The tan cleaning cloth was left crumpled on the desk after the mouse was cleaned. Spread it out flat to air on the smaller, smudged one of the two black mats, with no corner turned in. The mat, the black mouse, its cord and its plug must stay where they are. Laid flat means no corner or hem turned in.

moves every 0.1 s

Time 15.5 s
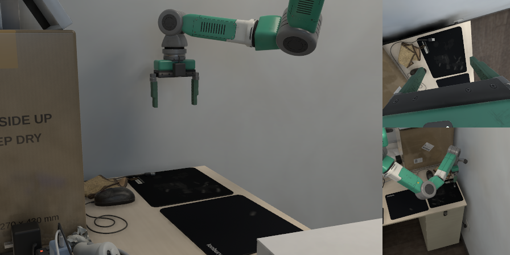C512 R490553573500600500592500540110e570499540

R500500500500500500495
R498503499500496500500
R494508498500490500484
R489514497500482500500
R484519496500475500472
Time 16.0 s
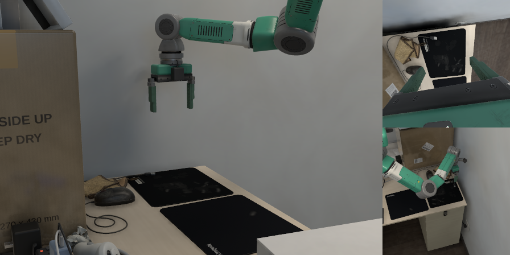C512 R488557572500600500583500555098e568499540

R481523495500469500500
R480525495500467500483
R480525495500467500500e482494505
R480525495500467501488e481494504
R480525495500467501500e480495502
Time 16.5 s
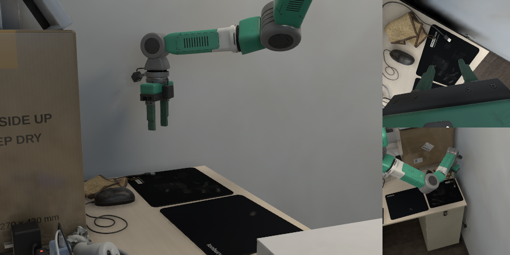C512 R477569569500600499539500592058e559497542

R480524495500467501488
R480525494500467500500
R480525494501467500489
R480525494501467501500
R481524495500467501491
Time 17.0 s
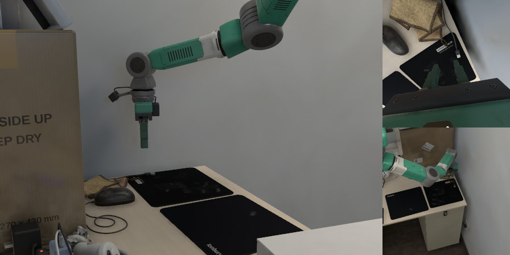C512 R467582567500600500482500598027e546496541

R483525496500468500500
R485524496500471500500
R489526497501480501500
R493529498501491501500
R496529499
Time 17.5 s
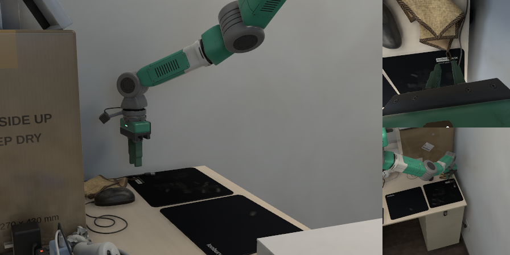C512 R461596565500600500449500586026e533498535

R498523500500500500500
R500515500
hold
hold
hold
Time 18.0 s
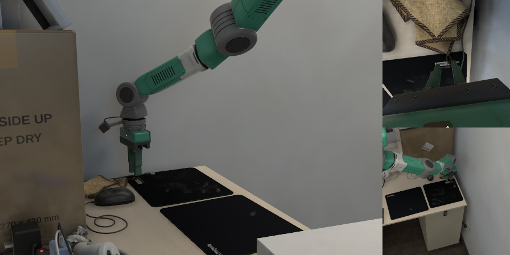C512 R461601565500600500449500586026e528499531

hold
R499500501
R498502502
R496503503
R496503504
R496503504
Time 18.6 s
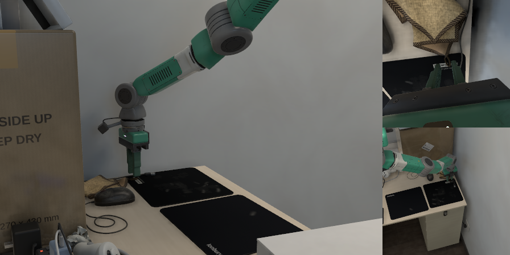C512 R460602566500600500449500586026e524498530

R498504502
R499505500
R500506500
R500506500
R500506500
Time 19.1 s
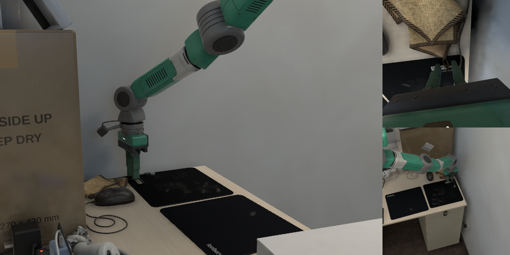C512 R459605567500600500449500586026e520498526

R500506500
R500506500
R500507500
R500506499e478497483
R500500500e508502505
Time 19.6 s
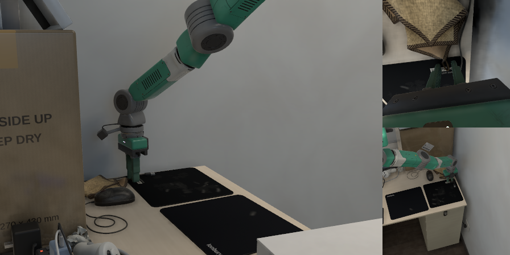C512 R459607567500600499449501586025e512497521

Re518505512
hold
hold
hold
hold
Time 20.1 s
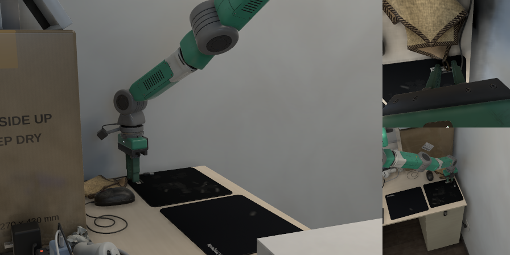C512 R459606567500600500449500586026e516498524

R501499500500500500487
R501499500500500500474
hold
R500500500
R501500501
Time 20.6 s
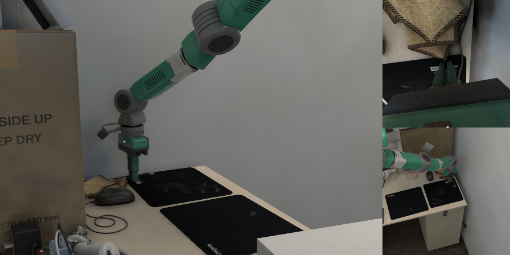C512 R460606567500600500449500586006e517498525

hold
hold
hold
R505493503
R510488505500501500500
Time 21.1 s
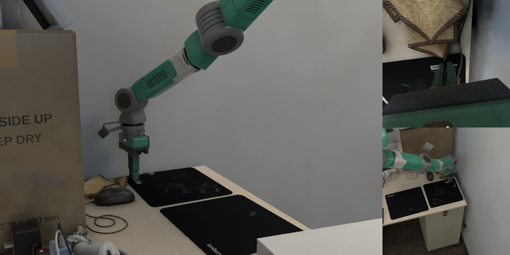C512 R461604567500600500449500586006e520499526

R518488506500504500500
R521493503500509500500
R525496502500514500500
R527499502500517500500
R529501498499519500500
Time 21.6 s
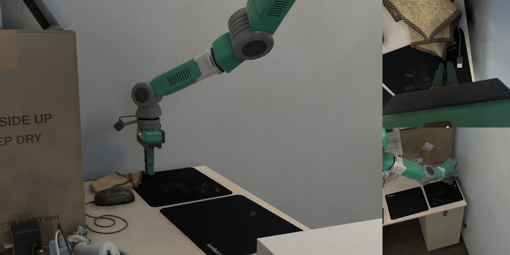C512 R473602569500600501468499595006e539502534

R533502494499519500500
R538502488500518500500
R540502482500518499500
R540503476500516499500e549515487
R540503473499515500500e548514483
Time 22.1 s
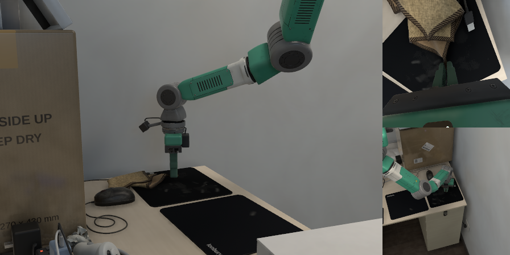C512 R491602561500600501499499600006e563509531

R541503472499514500500
R540503471499513500500
R538503471500513499500
R539503471500513499500
R538503471500513499500
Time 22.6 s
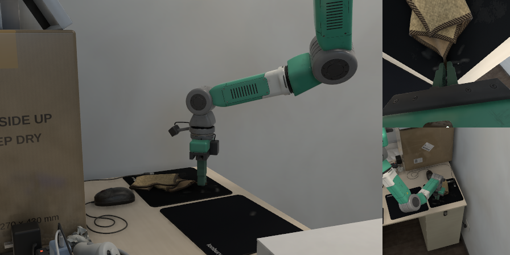C512 R511604547500600501522499597006e586515518

R538503473499513500500e537500478
R532503477499511500500
R526503482499509500500
R518504487
R513505491
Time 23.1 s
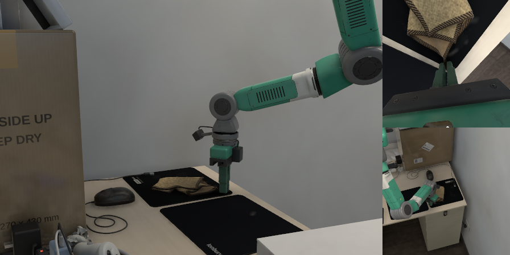C512 R525605537500600500537500593006e600515509

R507504495
hold
R500500500
hold
hold
R500498500500501500514
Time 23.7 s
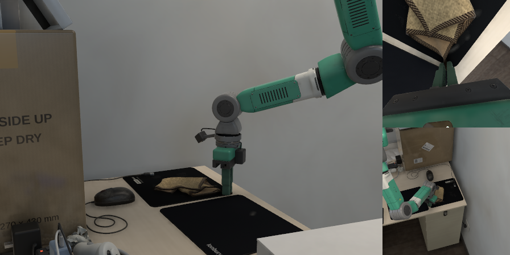C512 R526606536500600500536500593006e601514509

R500496501500500500518
R499491501
R497485502500498499500
R489481505500494499500
R480481510500488500500
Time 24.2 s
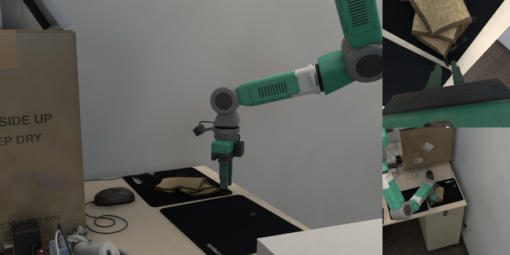C512 R524600537500600500533500594024e602513511

R468488516500482500500
R460495519500478500500
R459501519500478500500
R467505516500483500500
R478509511500490500500
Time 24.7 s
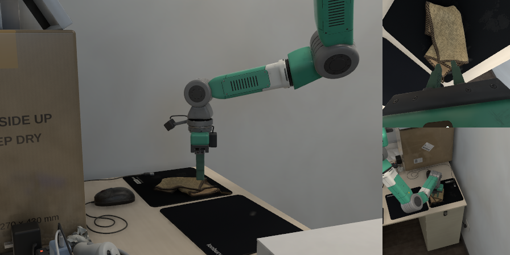C512 R507598545501600500501500600024e586512523

R486510506
R495508502
hold
hold
hold
hold
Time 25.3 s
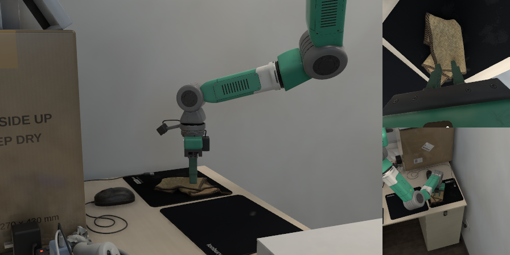C512 R503601547501600500498500600024e581513524

R501502499
R501504498
R501506498
R500506499
R500506500
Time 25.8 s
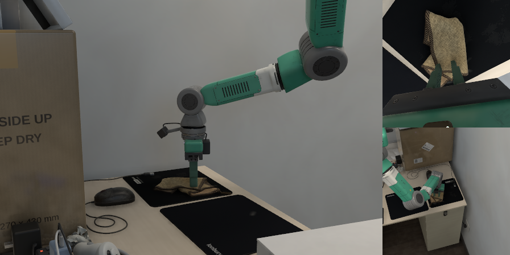C512 R504603546501600500498500600024e581513523

R500506501
R500506501
R500506500
R500500500
R500499500
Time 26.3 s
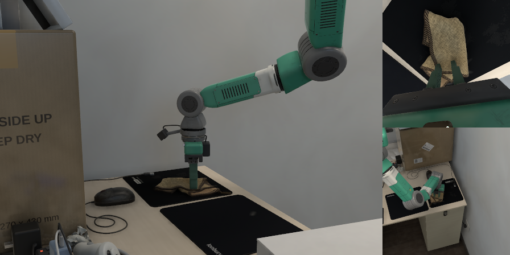C512 R504604546500600500498500600024e580514523

hold
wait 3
R500501500500500500490
R500501500500500500490
R501501500500500500490
R501501500500500500493
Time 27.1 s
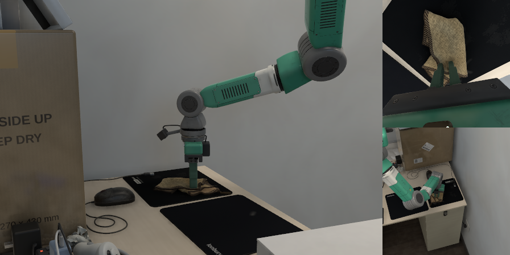C512 R504605546500600500498500600009e580514523

R501501500500500500495
R500501500
hold
R500500500
hold
R500500500500500500490
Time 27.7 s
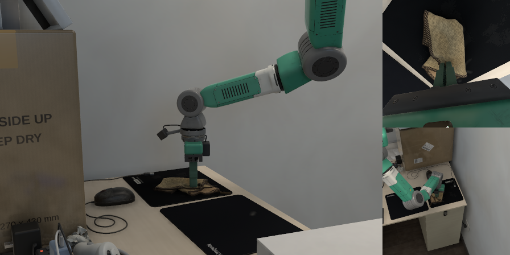C512 R504604547500600500498500600003e580514523

hold
hold
R500494501
R500487502
R499480507
R498477512
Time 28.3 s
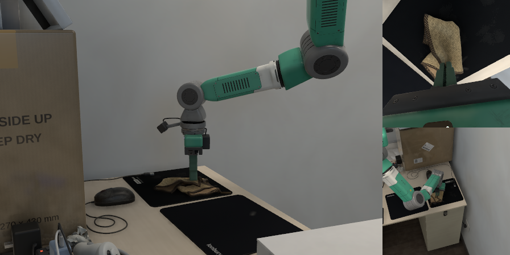C512 R503599548500600500498500600003e582512524

R496477520
R496480526
R495489531
R495499533
R494510532
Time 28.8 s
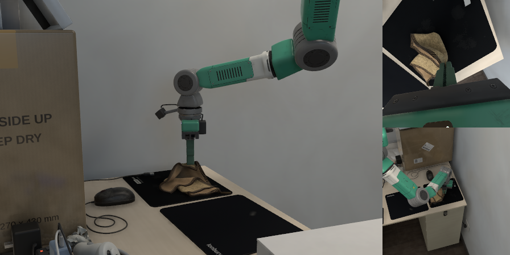C512 R501593563501600500498500600003e578508530

R495517528
R497521520
R498521514
R499519507
R499516504
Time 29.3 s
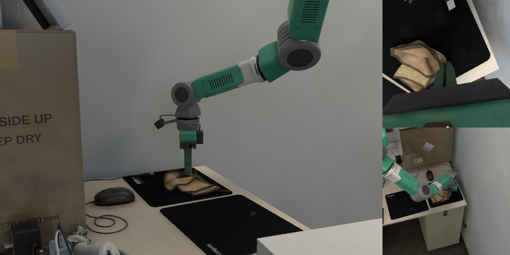C512 R500603571500600500498500600003e568508532

R500510501
R500503501
hold
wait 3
R500499500500500500519
R500496499500499500521
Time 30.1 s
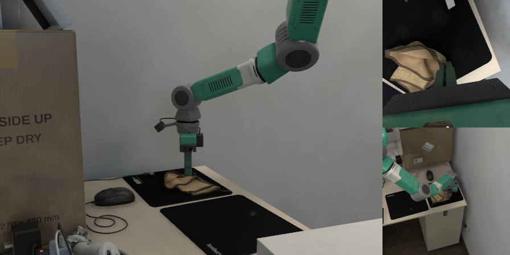C512 R500604571500600500498500600007e567509531

R499489496500496500500e507495504
R497483492500492500503e510493506
R493484486500483500500
R490490478500474500505
R488496473500468500500
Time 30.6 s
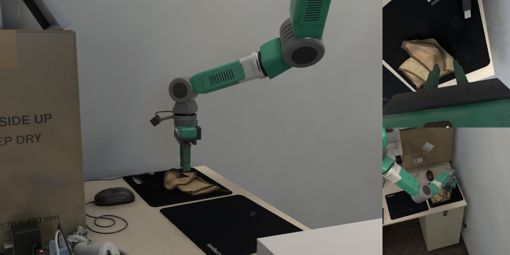C512 R497598565500600501475499597032e571506533

R487499471500466500505
R486500469499465500500
R487500469499465500504e494493507
R488501472500466500500e492492508
R488501475500470500500
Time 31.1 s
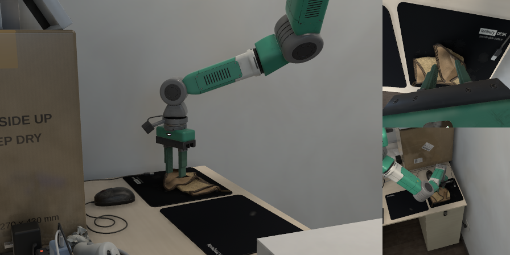C512 R491598550500600501424499566041e569503536

R490503479500481500500
R492505483
R496504489
hold
hold
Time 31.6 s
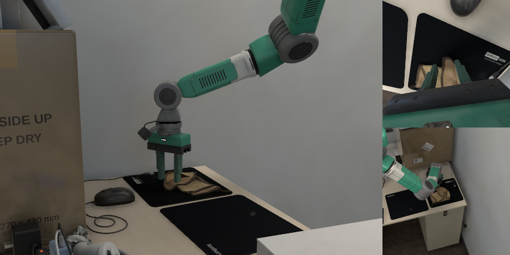C512 R487599543500600501414499552041e566504536

hold
hold
hold
R495504499500500500504
R492508498
R492512497
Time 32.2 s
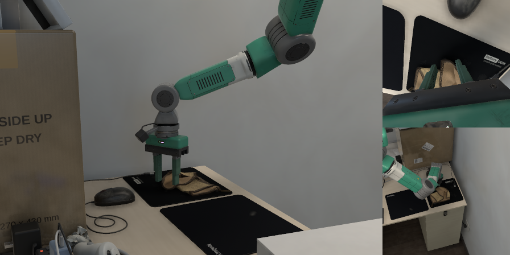C512 R485601543500600500415499552045e564504536

R497514499500500500492
R500514500
R500511500500500500473
R500507501
R501503501500500500491
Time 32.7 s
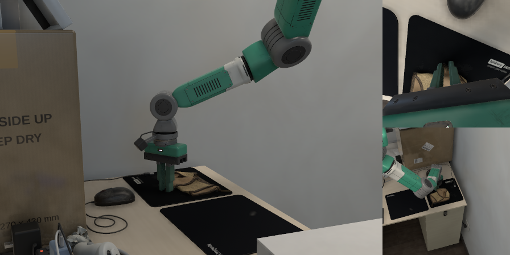C512 R485606543500600500415500552008e561506534

R501502502500500500493
hold
R501502502
R502502502
hold
R502502502
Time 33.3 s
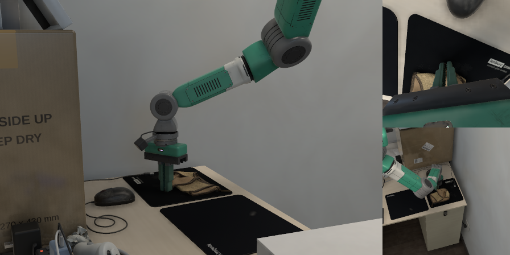C512 R485606543500600500415500552006e561506534

hold
hold
R502494503500503500500
R502485504500505500500
R501476506500507500500
R499472509500509500500
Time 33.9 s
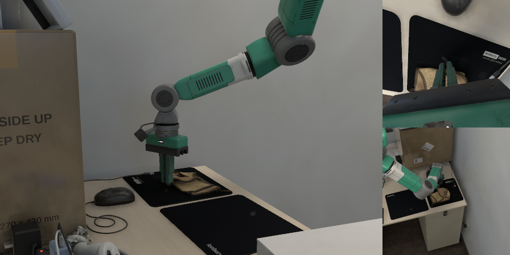C512 R486599545500600500419500558005e564505535

R499470516500514500500
R498470521500519500500e504491508
R494473527500524500500e497492508
R488480530500527500500
R481492530500530500500
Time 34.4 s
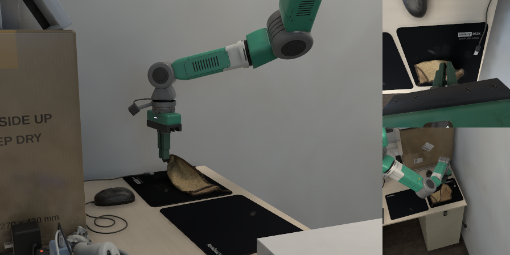C512 R482586557500600500447500585005e564502538

R477502528500533500500
R474512522500535500500
R474518516500534500500
R476523509501534500500
R478525503501532500500e464502488
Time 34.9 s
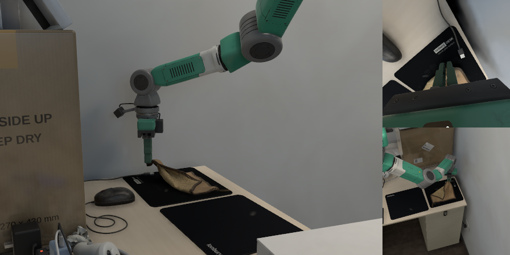C512 R470594566500600500504500600005e545503535

R483524498501525500500e470501489
R487521499501517501500e474500490
R492518499501510501500e479501491
R494516499501507500500
R496510499
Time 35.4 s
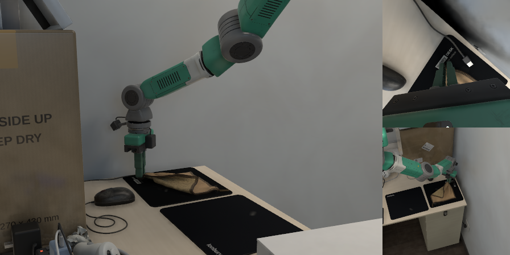C512 R465604565500600500528500596005e532503529

R498504499
hold
hold
hold
hold
hold
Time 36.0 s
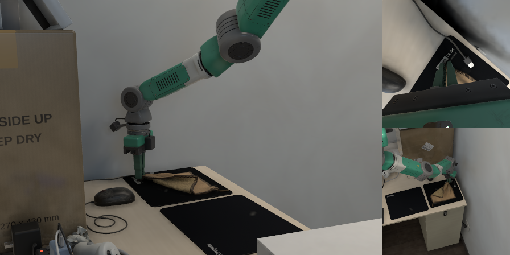C512 R464604565500600501528499596005e531503529

R500499500500500500515
R501496500500500500518
R503490500
R507485500500501500496
R517483501499503500500
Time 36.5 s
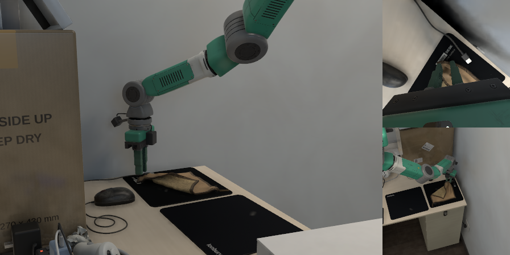C512 R466600565500600501529499596020e536504531

R528484501499505500492
R541490501500506500500
R550497501500507500495e555513498
R554501501499507500500e554512493
R553502502499507500495e550511489
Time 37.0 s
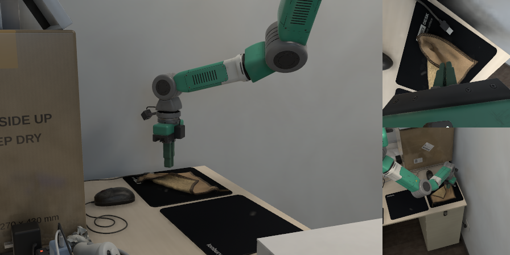C512 R488596566499600500539500592000e560509531

R545505500500506500500e539509488
R536508500500505499500
R525510501
R516511501
R508508500
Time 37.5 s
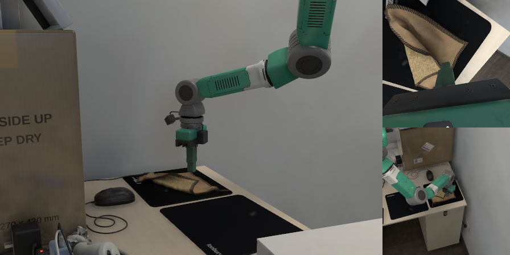C512 R503600566500600500544500590000e574512526

hold
hold
hold
R500507500
R500513499
R500512498
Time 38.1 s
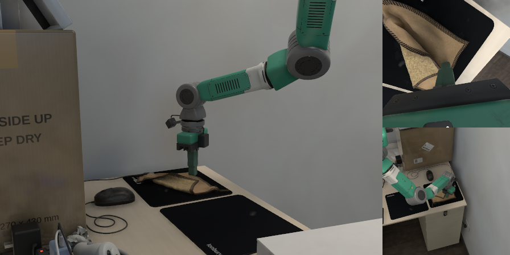C512 R503603566500600500544500590000e573513525

R499507498
R498503498
R496501494
R492500488
R489500482
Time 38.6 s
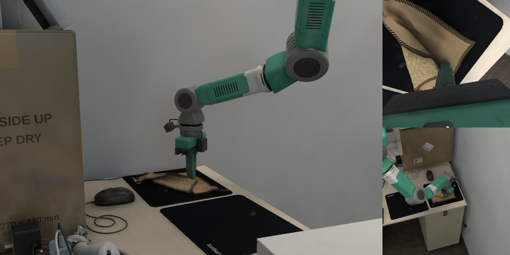C512 R502605563500600500544500590000e572514524

R487500478
R487500477
R487500478
R487500478
R487500477e497504495
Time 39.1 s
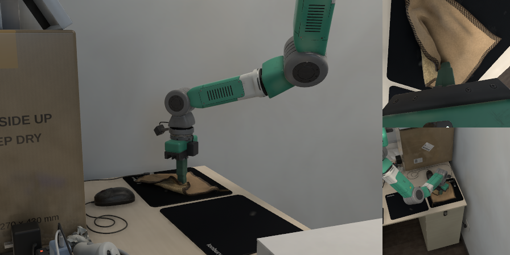C512 R495605552500600500544500590000e570517520

R487500477e496503496
R487500478
R487500478
R487501477
R487500477
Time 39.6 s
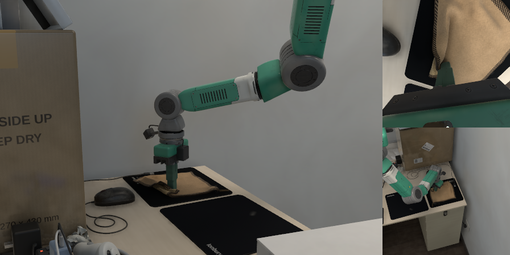C512 R488605541500600500544500590000e567519517

R487500478
R487500478
R487500478
R487500478
R488500480
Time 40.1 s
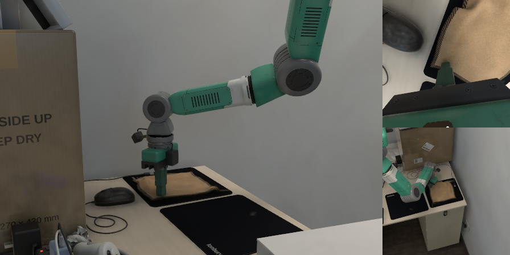C512 R482605530500600500544500590000e563522514

R491500485
R495500491
hold
hold
hold
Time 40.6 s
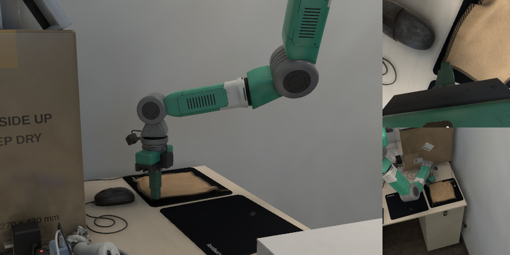C512 R479605525500600500544500590000e562522512

R500492500
R500484501500500500510
R502476505500500500507e508495509
R503470510500500500524
R507466519
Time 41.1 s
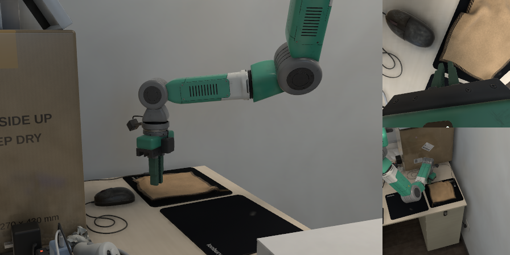C512 R480594528500600501545500590010e564521515

R509465525500500500540
R511463530499500500540
R511462532499500500540
R511464531500500500531
R510469528500500499529
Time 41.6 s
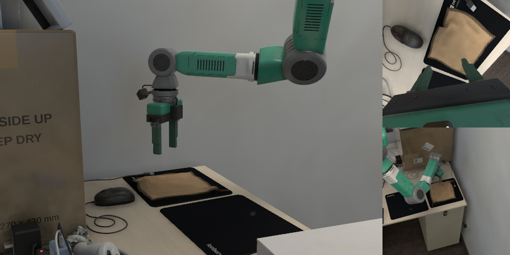C512 R486576543499600500544500590080e570516522

R507476521e505488514
R505484514500500500500e504491511
R503492507e503495505
hold
hold
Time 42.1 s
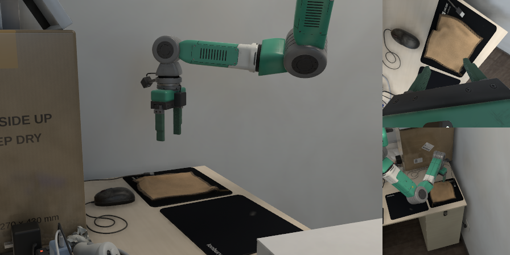C512 R487570548499600500544500590080e572512527

hold
hold
R496504501500495500497
R491510503500489500492
R484516506500481500500
R479520507500475500495
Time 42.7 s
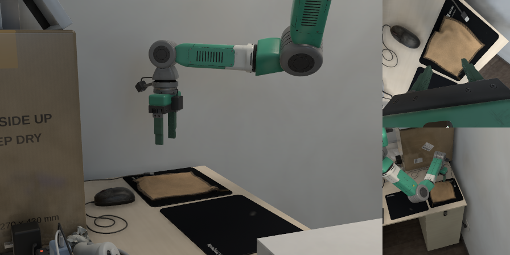C512 R484574549500600500531500595072e568511529

R475523508500471500500
R474524508501470500494
R475525509501470500500
R476524508500470501495
R479523507500471501500
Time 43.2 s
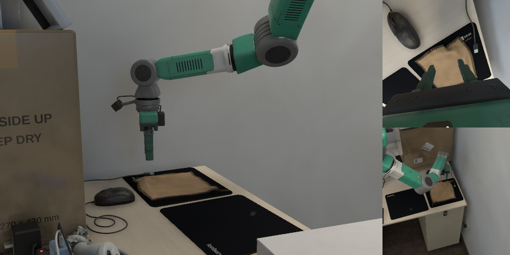C512 R472586553500600500480500598056e553505534

R482522506500474501500
R487525504501483500500e476496499
R491527503e479500495
R496523502e486502493
R499518500500500501500
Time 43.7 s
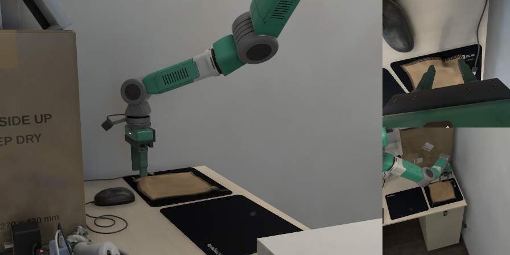C512 R466599555500600500457500590056e541504532

R500509500
hold
hold
hold
hold
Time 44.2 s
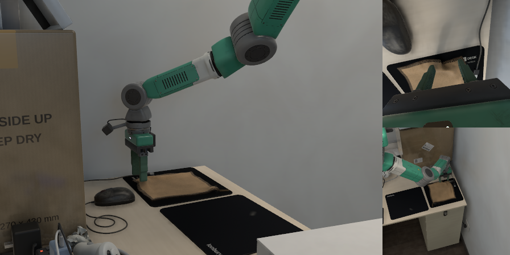C512 R466601555499600500457499590056e540505532

R502505497500500500520
R503510495
R503513495
R501510498
R500507500
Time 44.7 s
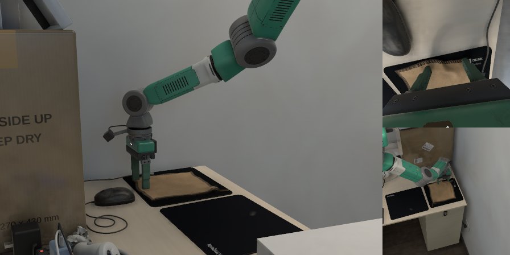C512 R467605554499600500457500590076e540506530

R500504500500500500505
R499502500
R499502500500499500506
R499502501
R499502501500498500506
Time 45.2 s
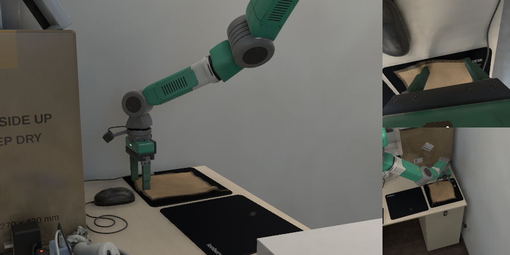C512 R466606554500600500456500590091e539506529

hold
R500502500500498500500
hold
R500502500
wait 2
R500495500
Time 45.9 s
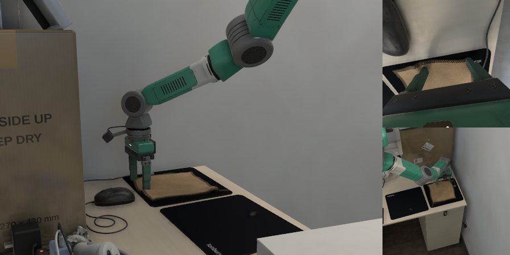C512 R466606554500600500454500589092e538506529

R501486500
R503475500
R506468500e523494513
R512462498e530493515
R519459497e535493514
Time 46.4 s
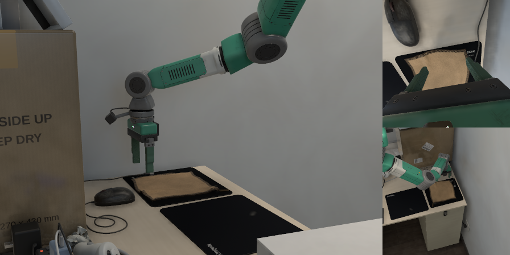C512 R469591554499600500454499589092e547504535

R524456497e538492512
R526455497e537491510
R525458497e534491508
R523463497e528492507
R517472497
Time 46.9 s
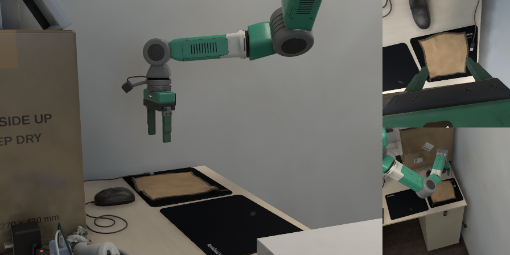C512 R481570552499600501454499589092e565500539

R512481498
R506491499
R502497500
hold
hold
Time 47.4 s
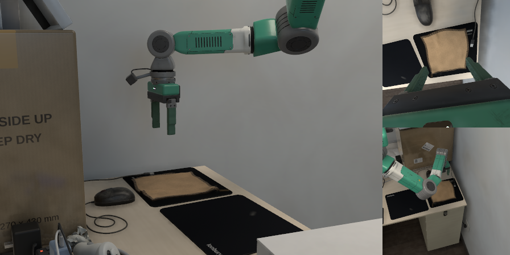C512 R483567552500600500454500589092e569499540

hold
hold
hold
hold
hold
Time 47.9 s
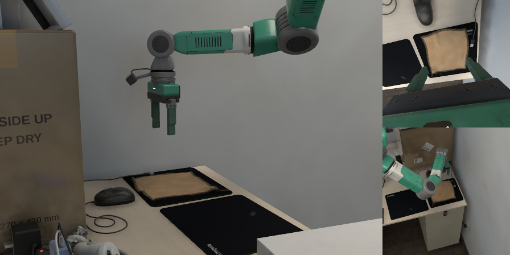C512 R483567552500600500454500589092e569499540

hold
hold
hold
hold
hold
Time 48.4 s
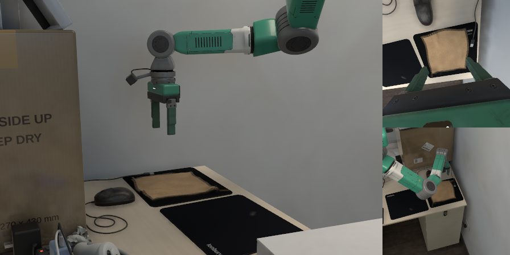C512 R483567552500600500454500589092e569499540

done
